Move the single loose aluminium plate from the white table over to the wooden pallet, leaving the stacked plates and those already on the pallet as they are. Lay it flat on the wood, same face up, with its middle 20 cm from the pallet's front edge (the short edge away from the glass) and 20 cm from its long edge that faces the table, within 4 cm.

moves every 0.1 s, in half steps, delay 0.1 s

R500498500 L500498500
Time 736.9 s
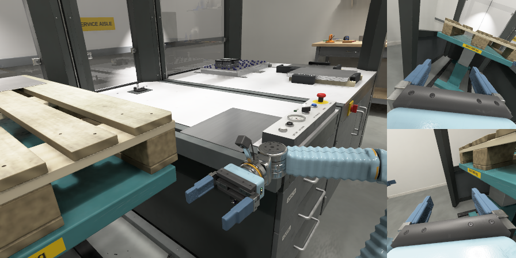C522 R502583345424507435435501576094e621582354 L512584214410507543542486590094e641603193

R502498516500506497500
R505500541500512493500
R507500567496522488500
R510502587496528485500
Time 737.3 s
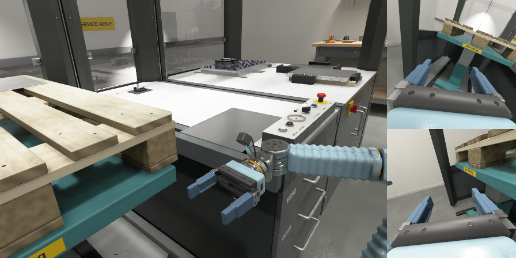C522 R503584352419510442442504581094e622581351 L512584214410507543541486590094e641603193

R513502598497532482500
R512502600496534481500
R511502599496534481500
R512502600496534481500
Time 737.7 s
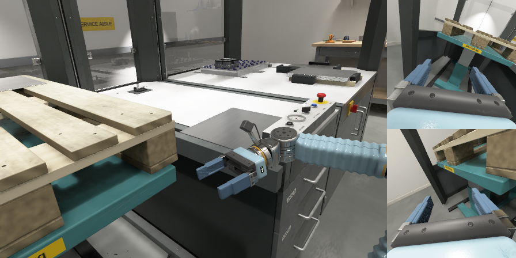C522 R506585373410520461463513592094e620578344 L512584214410507543541486590094e641603193

R514504599497534482500
R514504599498536481500
R513502595497536480500
R514502596496534481500
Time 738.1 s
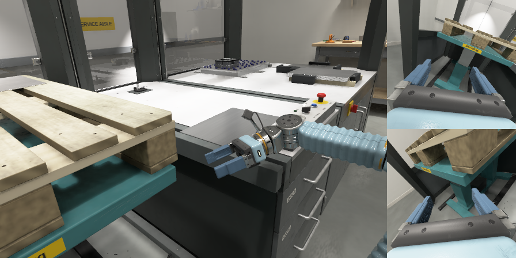C522 R510586394407532484490519598094e613574340 L512584214410507543541486590094e641603193

R516504595497534482500
R516504598497534482500
R516504598496534481500
R517504600496536481500
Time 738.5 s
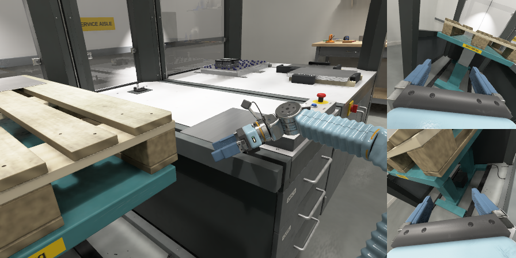C522 R513587414410544505516522596094e603569341 L512584214410507543541486590094e641603193

R518504598497536480500
R520504600498534481500
R521506602497534482500
R520506600497536482500
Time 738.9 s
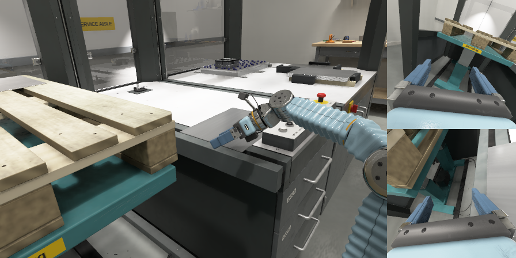C522 R518588435421556524542520589094e591566347 L512584214410507543541486590094e641603193

R520506600498536481500
R522506600498534481500
R524508602496534481500
R522508600496536481500
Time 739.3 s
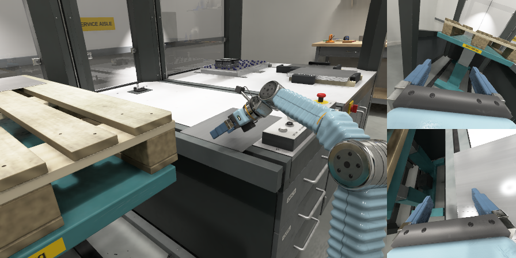C522 R523590456437567540564515575094e579567357 L512584214410507543542486590094e641603193

R521510599498536481500
R521510599498536481500
R523512595497534482500
R522510593497532482500
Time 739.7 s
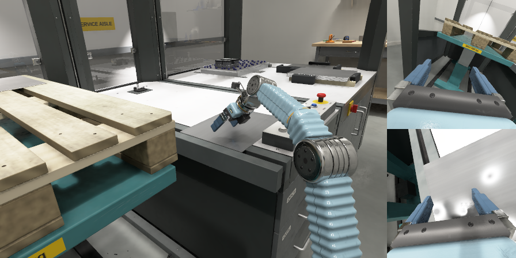C522 R528592476459575551582507556094e567573372 L512584214410507543542486590094e641603193

R518508578499528486500
R512506556500520487500
R508502534500512493500
hold
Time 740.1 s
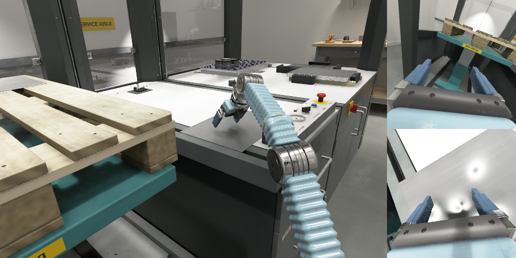C522 R531594489474579555590500543094e559585387 L512584214410507543542486590094e641603193

hold
R499494498503500500500
hold
hold
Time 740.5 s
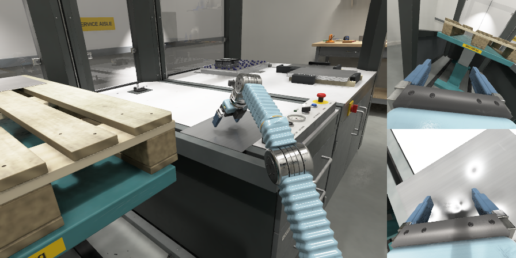C522 R531594489474579556591500542094e559585387 L512584214410507543541486590094e641603193

hold
R500502497
R500508497
R502510499
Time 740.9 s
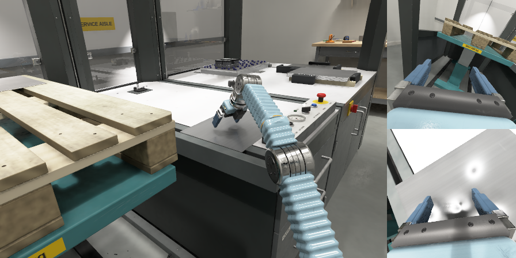C522 R531595489474579556591500542094e559583385 L512584214410507543541486590094e641603193

R500512500
R499512498
R500510497
R502510499
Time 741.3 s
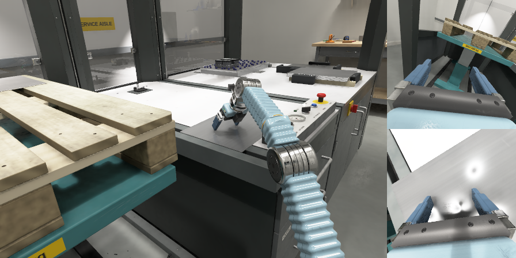C522 R531598489474579556591500543094e560582383 L512584214410507543541486590094e641603193

R499510498
R492510489500494500500
R483516478499488498500
R473520463497480500500
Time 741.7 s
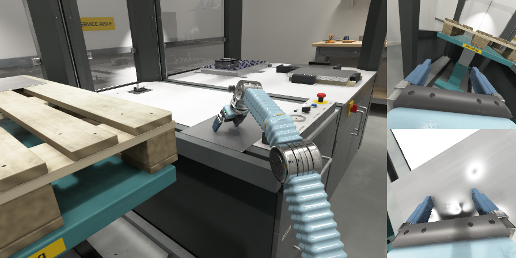C522 R530599487471578556589500545093e561579380 L512584214410507543541486590094e641603193

R465524456496474498500
R461526451496470498500
R463526450495470496500
R465528449494470495500
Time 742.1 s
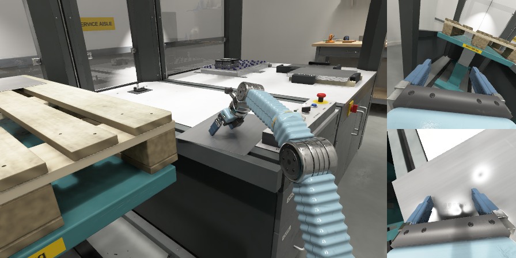C522 R524599478461577551580500560093e565574373 L512584214410507543541486590094e641603193

R467528449494470495500
R469528448494470495500
R471528447494470495500
R474528445494472495500
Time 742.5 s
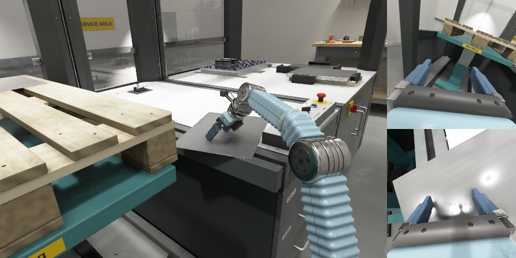C522 R518599468452577543566499575094e569571368 L512584213410507543541486590094e641603193

R479528446495474496500
R484528445495474496500
R487528445494474495500
R487528445494474495500
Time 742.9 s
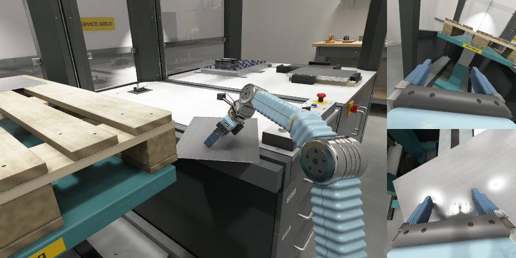C522 R515599456445577533550499587094e573569363 L512584213410507543541486590094e641603193

R488528447495476494500
R489528456495480494500
R492528469496486495500
R494526485496492495500
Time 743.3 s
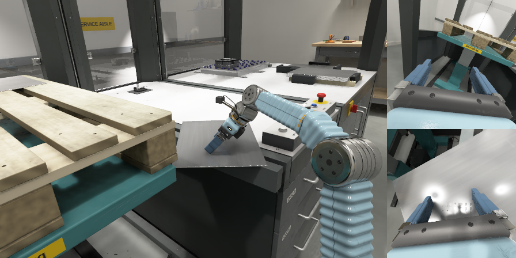C522 R514599447441577525538499593094e577568359 L512584214410507543541486590094e641603193

hold
R495526496495496494500
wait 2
R496510495499496496500
R497486492506496495500
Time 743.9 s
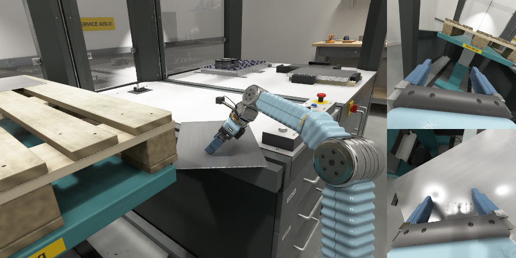C522 R514599446441577524537499593093e577568359 L512584214410507543541486590094e641603193

R500464483518498494500
R503446473529502496493
R504456465535504497500
R501476462536504498494
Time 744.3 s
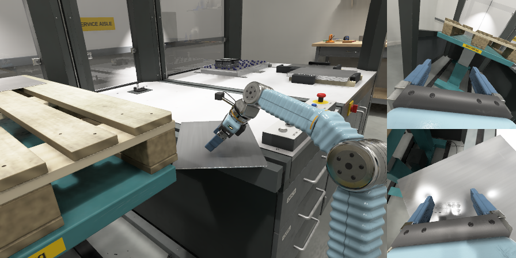C522 R514592441444573538538481591087e584566350 L512584214410507543541486590094e641603193

R501488457536504498500
R501490457538504497496
R499488456539504499500
R499488456537502500496
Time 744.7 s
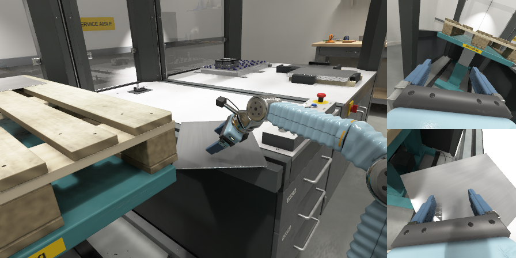C522 R514589433446560559540457581078e592565334 L512584214410507543541486590094e641603193

R499490456536502498500
R499490456538504497496
R501488457536504498500
R501488457536504498500
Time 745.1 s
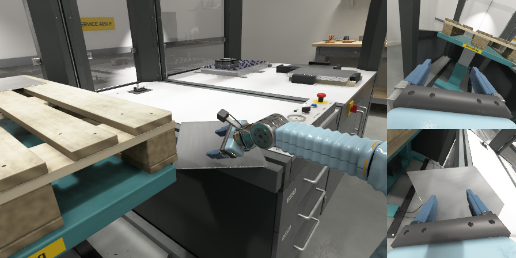C522 R514587423449543574541436565070e592567316 L512584214410507543541486590094e641603193

R501492467526502498500
R498496484512502499500e472506456
R499500498503500500500e467502472
Re467502479
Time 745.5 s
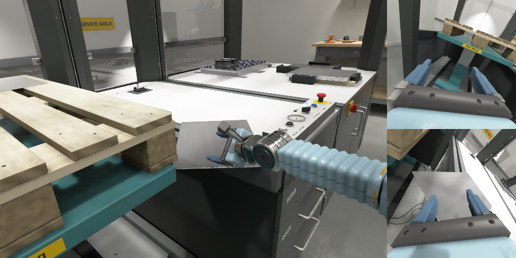C522 R514587419450533580541428556070e587568305 L512584214410507543541486590094e641603193

Re472502483
Re471502484
Re467502482
R501498502e464504482
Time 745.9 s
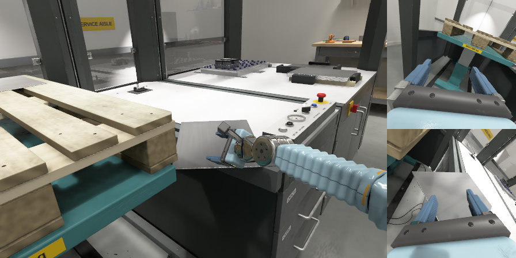C522 R514587419450533580541428556070e580569301 L512584214410507543541486590094e641603193

Re461504481
Re457506482
R500498500500500500496e451508481
R499496488509502498500e474512472
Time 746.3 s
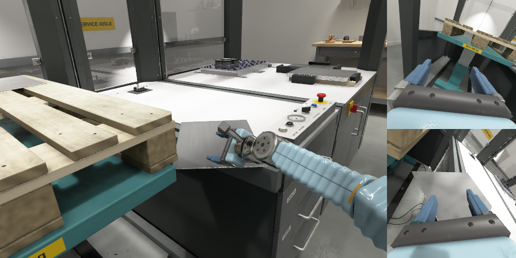C522 R514587419450533580541428556066e571570297 L512584214410507543541486590094e641603193

R499490471524502499500e520516463
R500492470524502499500e532516466
R502496483e503512478
Re472510483
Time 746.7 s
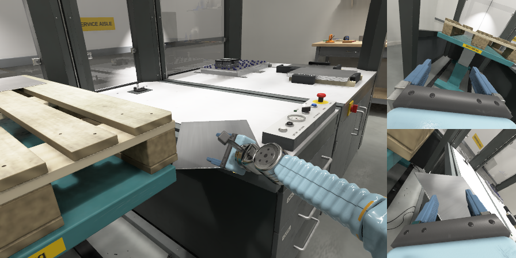C522 R514585414451523584541421545066e573573291 L512584214410507543541486590094e641603193

R501500502500500500500e458510484
Re447514482
Re437516482
R500496500502500499495e434520482
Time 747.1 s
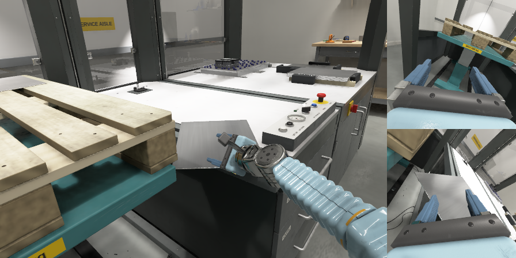C522 R514585414451522584542421545066e562576287 L512584214410507543541486590094e641603193

R498494484514502499500e474522472
R499494468528504497496e513526458
R503504468529510489500e496538451
R507516480524518482500e444552452
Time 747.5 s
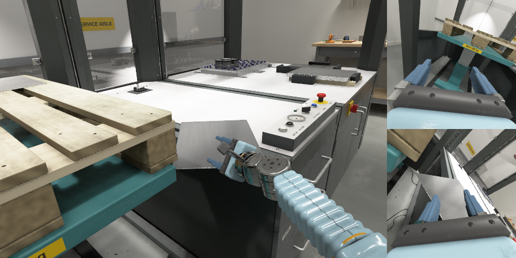C522 R514585409455511589540414531058e559582279 L512584214410507543541486590094e641603193

R505524494518522477500
R508530504514524475496
R509532508511526474500
R508532507508526474500
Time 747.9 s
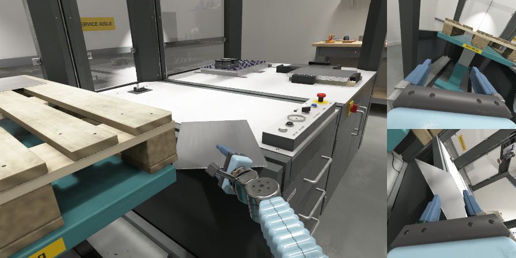C522 R515591408473507596527405515054e543593273 L512584214410507543541486590094e641603193

R508530507508526474500
R508530507509526476497
R508530507511524474500
R506528505509522476500
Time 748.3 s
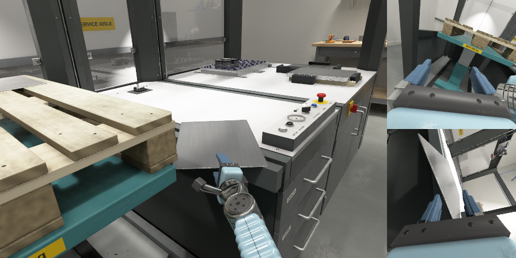C522 R517598409492503600511401504051e533601272 L512584214410507543541486590094e641603193

R506522505506520481500e500492507
R505514504503514488500e516478508
R504506502502506493500e509488506
R501502502500502497500e501498502
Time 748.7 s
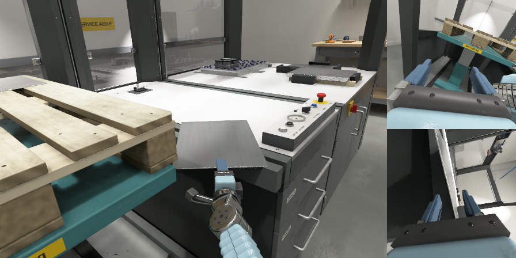C522 R517602410502500600500400500051e533600273 L512584214410507543541486590094e641603193

hold
hold
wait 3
R502496503
hold
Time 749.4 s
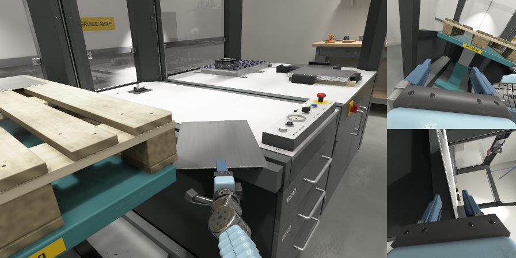C522 R517602410503500600500400500051e533600273 L512584214410507543541486590094e641603193

hold
hold
R500498520500500500494e467514512
R501498539500500500489e446514528
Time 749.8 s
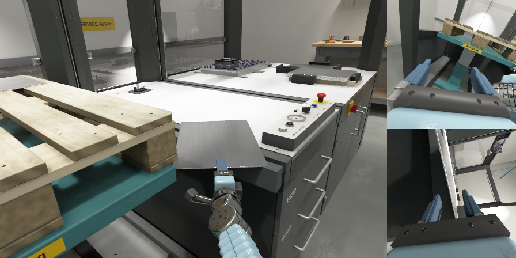C522 R518601411503500600500400500047e530600274 L512584214410507543541486590094e641603193

R504502549e499450548
R504502549500500500494e545406561
R500498550e545412567
R499498548500498500495e521440562
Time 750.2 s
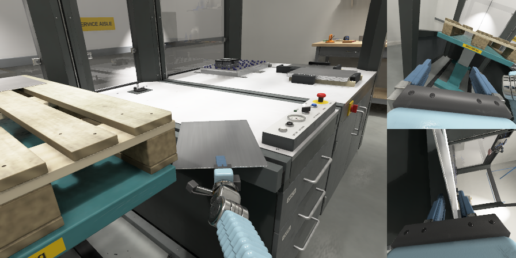C522 R518602422503500600500400500034e533588286 L512584214410507543542486590094e641603193

R503500550e513452560
R504500549500500500496e519452566
R504498542e528454561
R502498533e531460555
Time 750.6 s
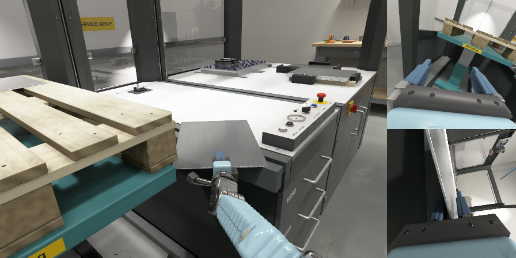C522 R518602431503500600500400500025e537578299 L512584214410507543542486590094e641603193

R500498520
R500498507
hold
R501498502500500500475
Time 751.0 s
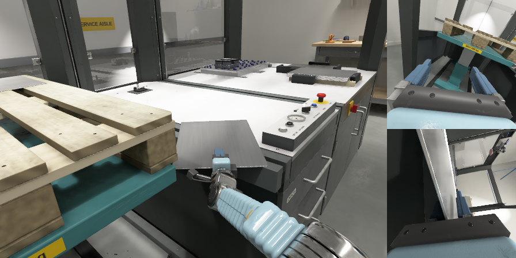C522 R518602434503500600500400500025e539575303 L512584214410507543541486590094e641603193

hold
hold
hold
hold
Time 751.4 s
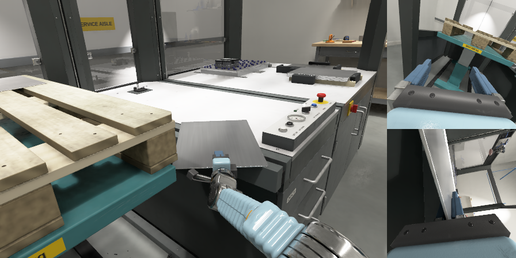C522 R518602434503500600500400500007e539575304 L512584214410507543541486590094e641603193

hold
R500476500506500501500e518492504
R501454504513500500500e534482515
R503440520517498500500e543470541
R504440539520500500500e549460569
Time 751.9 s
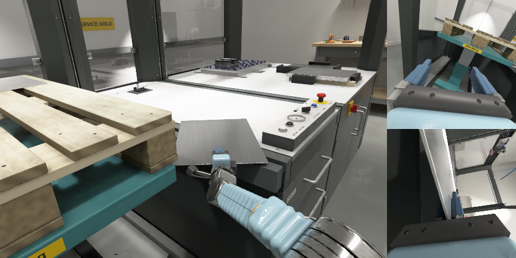C522 R518596436502497600500400497007e545572307 L512584214410507543542486590094e641603193

R505438546e539470566
R504422542508502501500e520486537
R502396523e505498506
R502384506e506498495
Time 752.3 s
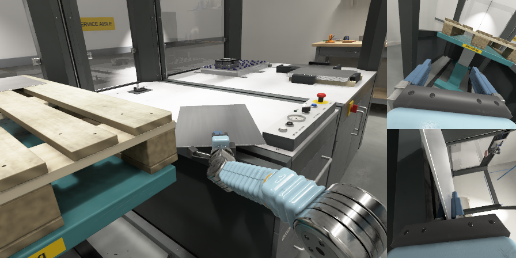C522 R519583444501497600500400497007e550568314 L512584214410507543542486590094e641603193

R503376498e518496497
R503376498
R502376499
R498374497514498499500
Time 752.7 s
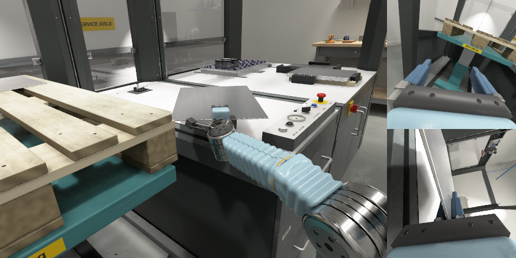C522 R519561445503498600501400498007e556566316 L512584214410507543542486590094e641603193

R492372489516496498500
R485376476516492501500
R464404452516484501500e516500485
R445432429516476501500e513504460
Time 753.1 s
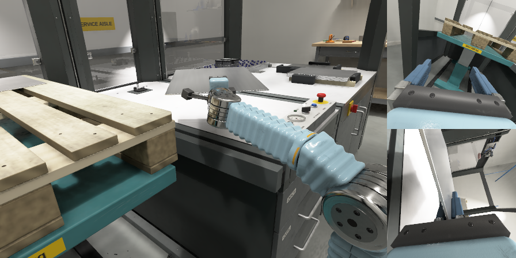C522 R515541440497497600500400497007e565564321 L512584214410507543542486590094e641603193

R434460415514474502500
R433478410510474503500
R433486410510472503500
R432486409512472503500e511510452
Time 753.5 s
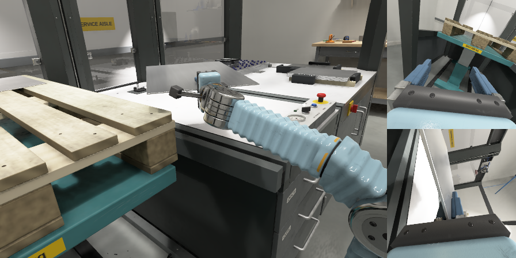C522 R500537422476496597501400497007e572565315 L512584214410507543541486590094e641603193

R433486410511474504500e505510454
R432486411510474503500
R432488411508472504500
R432486411510472507500
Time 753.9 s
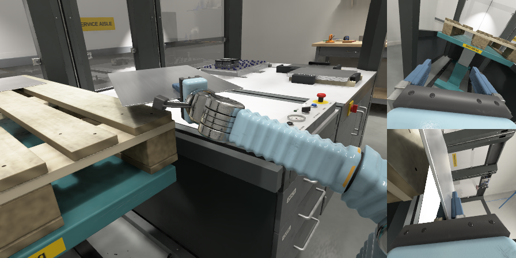C522 R486537403457496590502400497007e576565312 L512584214410507543541486590094e641603193

R432486409509472506500
R431486407509472506500e497508472
R433486410509472506500
R434488412509474508500
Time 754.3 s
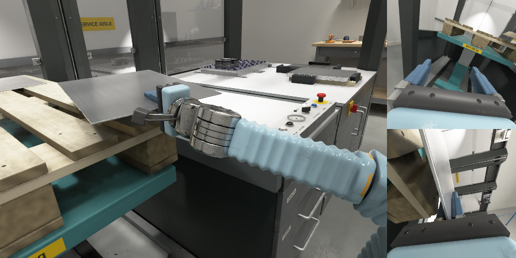C522 R471537384439496579502400497007e578565312 L512584214410507543541486590094e641603193

R436488411508474507500
R438492414508474507500e484506472
R455510436506480508500e485510456
R470528460506488508500
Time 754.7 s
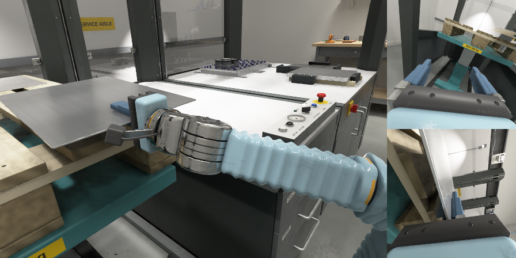C522 R458539366425495566504400497007e577565312 L512584214410507543541486590094e641603193

R491536484
R500530497504502505500
R504512502
hold
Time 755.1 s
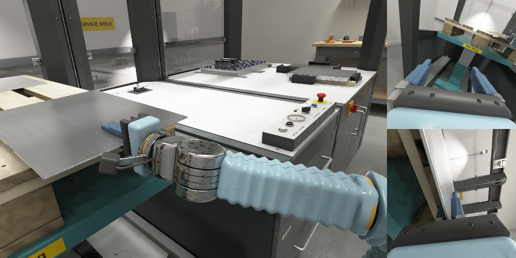C522 R456547364424497565502400498007e576567307 L512584214410507543541486590094e641603193

hold
hold
R504486502507500510500
R504486502508500511500
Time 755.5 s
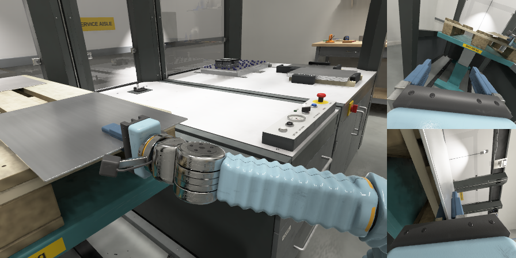C522 R456547364424496564503400498007e576567306 L512584214410507543541486590094e641603193

R504486502508502511500
hold
hold
R503484500507498510500
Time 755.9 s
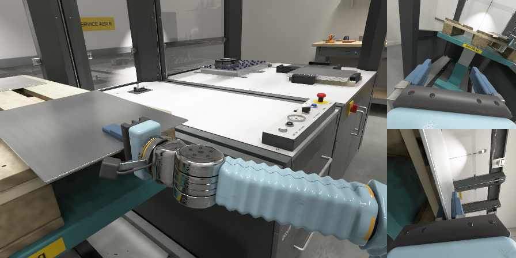C522 R456548364424495565504400497007e576567304 L512584214410507543541486590094e641603193

hold
hold
R504484502506502508500
hold
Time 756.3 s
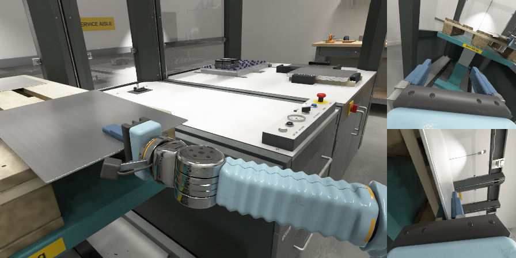C522 R456548364424494565504400496007e576568304 L512584214410507543541486590094e641603193

hold
hold
hold
R504480499507500510500
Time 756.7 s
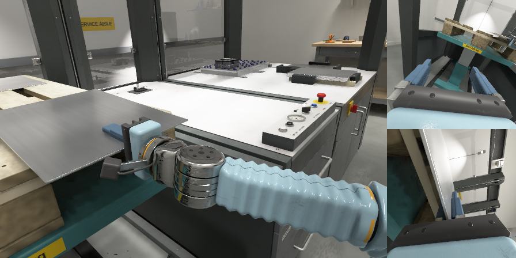C522 R456548364424494565505400496007e575568303 L512584214410507543541486590094e641603193

R506476498
R506476501
hold
R503484500
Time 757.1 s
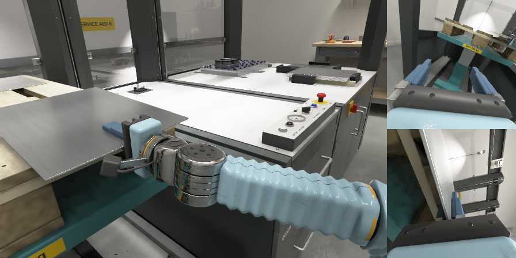C522 R456546364424493565505400496007e576568304 L512584214410507543541486590094e641603193

hold
hold
hold
R503488500505500506500
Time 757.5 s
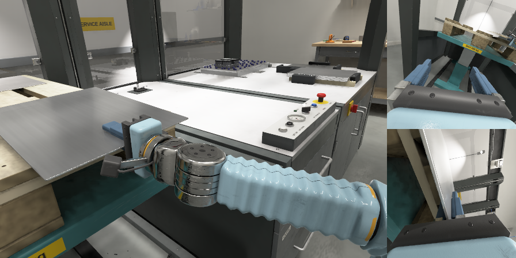C522 R456546364424493565505400496007e576568304 L512584214410507543541486590094e641603193

R503494500501500502500
R503498500498500501500
R503498500500498503500
R503496500504500505500
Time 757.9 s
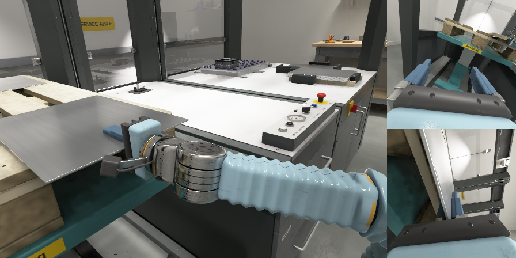C522 R456549364424500565500400500007e578566310 L512584214410507543542486590094e641603193

R504498502
R504498502506500508500
R503498500
R503498500
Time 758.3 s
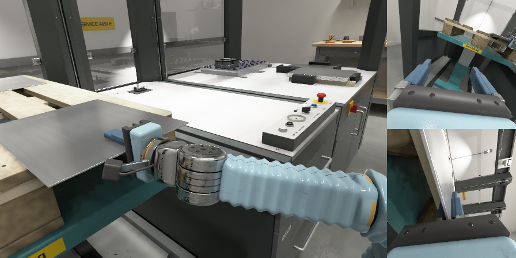C522 R456551364423500564500400500007e578566308 L512584214410507543541486590094e641603193

R503500500504502505500
R503502500
R503494500505500506500
R501494502504500505500
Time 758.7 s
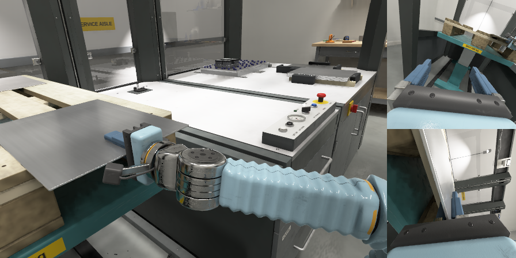C522 R456552364424499565501400499007e577567306 L512584214410507543541486590094e641603193

hold
hold
hold
hold
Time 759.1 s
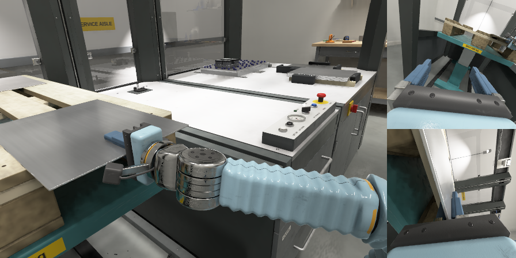C522 R456552364424500564500400500007e577567307 L512584214410507543541486590094e641603193

R501496502505500506500
hold
hold
hold
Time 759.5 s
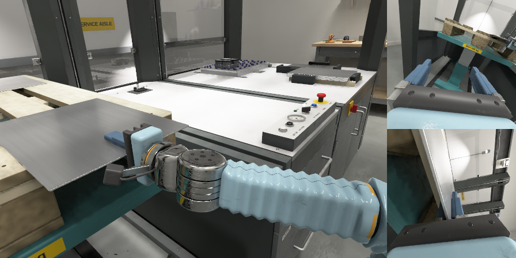C522 R456552364424498564501400499007e577567306 L512584214410507543541486590094e641603193

hold
R501498502499500498540
R501498502499500498540
R501496502501500502540
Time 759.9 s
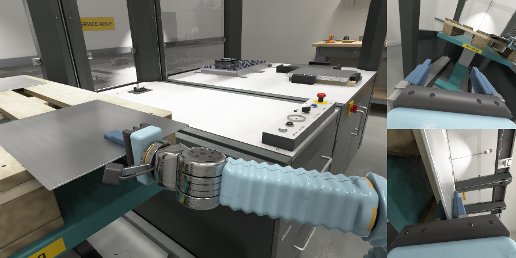C522 R456552364423501564499400501027e578566308 L512584214410507543542486590094e641603193

R501496502501500502540
R501496502501500502540
R501498502500500500538
hold
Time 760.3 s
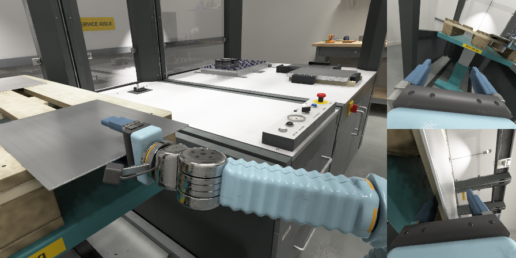C522 R456552363423500564500400500085e578567307 L512584214410507543541486590094e641603193

hold
hold
hold
R496506501500502500500
R488524497500504500500
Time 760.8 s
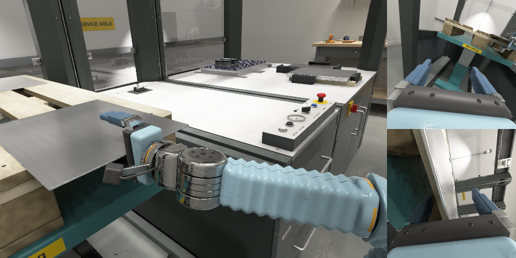C522 R456552363424500565500400500094e577567307 L512584214410507543541486590094e641603193

R477532502500504500500
R464522519
R459510535
R457502539
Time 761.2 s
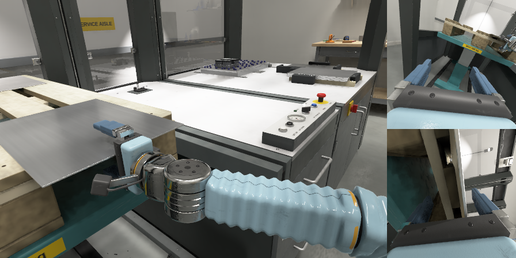C522 R450557366425500566500400500094e570567304 L512584213410507543541486590094e641603193

R457500542
R457498542e449500515
R460500540e454502515
R462498533
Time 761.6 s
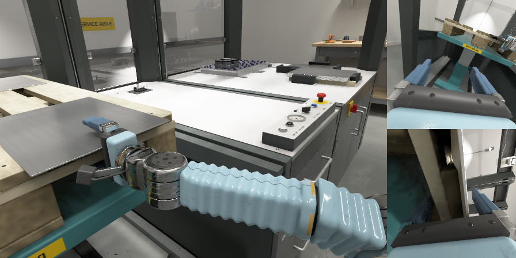C522 R441557373425500566500400500094e560567308 L512584213410507543541486590094e641603193

R473498527
hold
R498498507
hold
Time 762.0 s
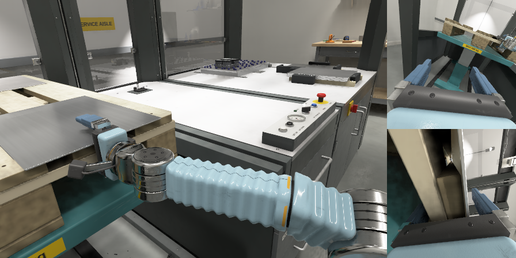C522 R438557377425500566500400500094e556567310 L512584214410507543541486590094e641603193

hold
R501498502
Re503496508
Re508494521
R503498500e512492526
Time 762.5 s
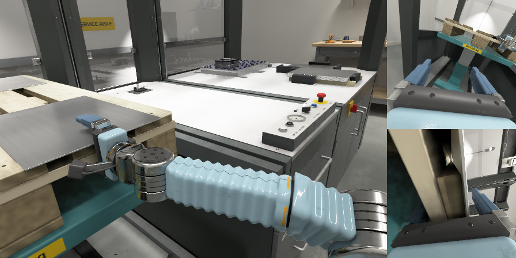C522 R438557377425500566500400500094e557567312 L512584214410507543541486590094e641603193

R514498489e521494512
R529496476e534496492
R547496460e550498477
R561498447
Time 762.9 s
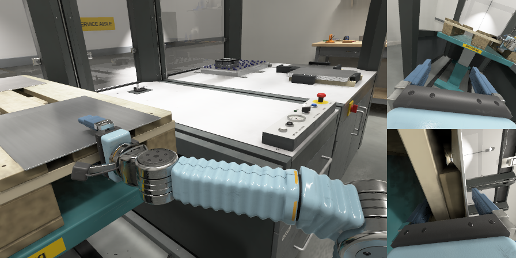C522 R442557373425500566500400500094e564566311 L512584214410507543541486590094e641603193

R567498443
R569498441
R567498445
R560498450
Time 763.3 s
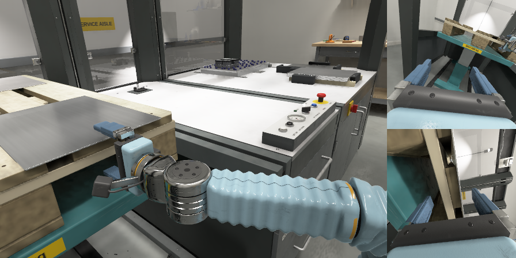C522 R456557361425500566500400500094e580567306 L512584214410507543542486590094e641603193

R546498461
R533498473
R518498487e516506491
hold
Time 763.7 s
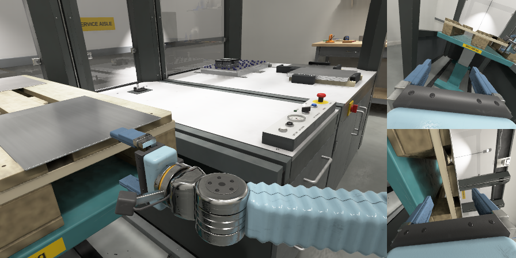C522 R464557353425500566500400500094e587569304 L512584214410507543542486590094e641603193

hold
hold
hold
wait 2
R501502502
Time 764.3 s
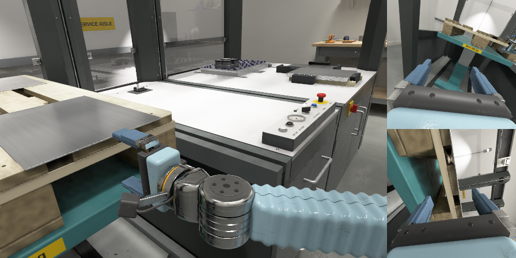C522 R465557353425500566500400500094e587569304 L512584214410507543541486590094e641603193

R498504501
R498504501
R498502501
hold
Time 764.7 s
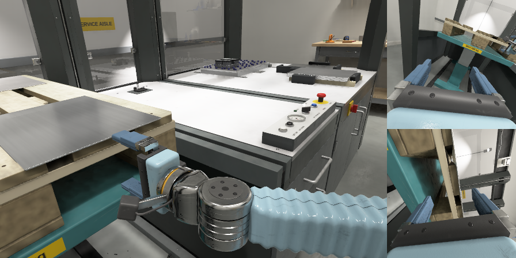C522 R464558353425500566500400500094e587569303 L512584214410507543541486590094e641603193

hold
hold
hold
hold
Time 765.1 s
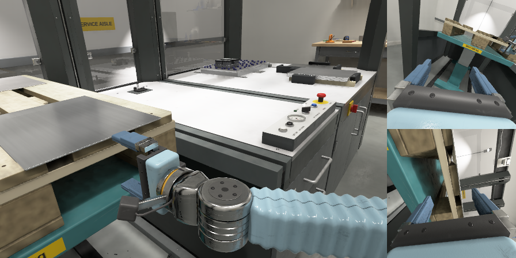C522 R464558353425500566500400500094e587569303 L512584214410507543541486590094e641603193

hold
hold
hold
hold
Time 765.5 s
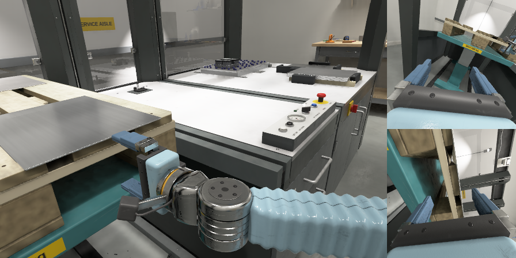C522 R464558353425500566500400500094e587569303 L512584214410507543541486590094e641603193

done
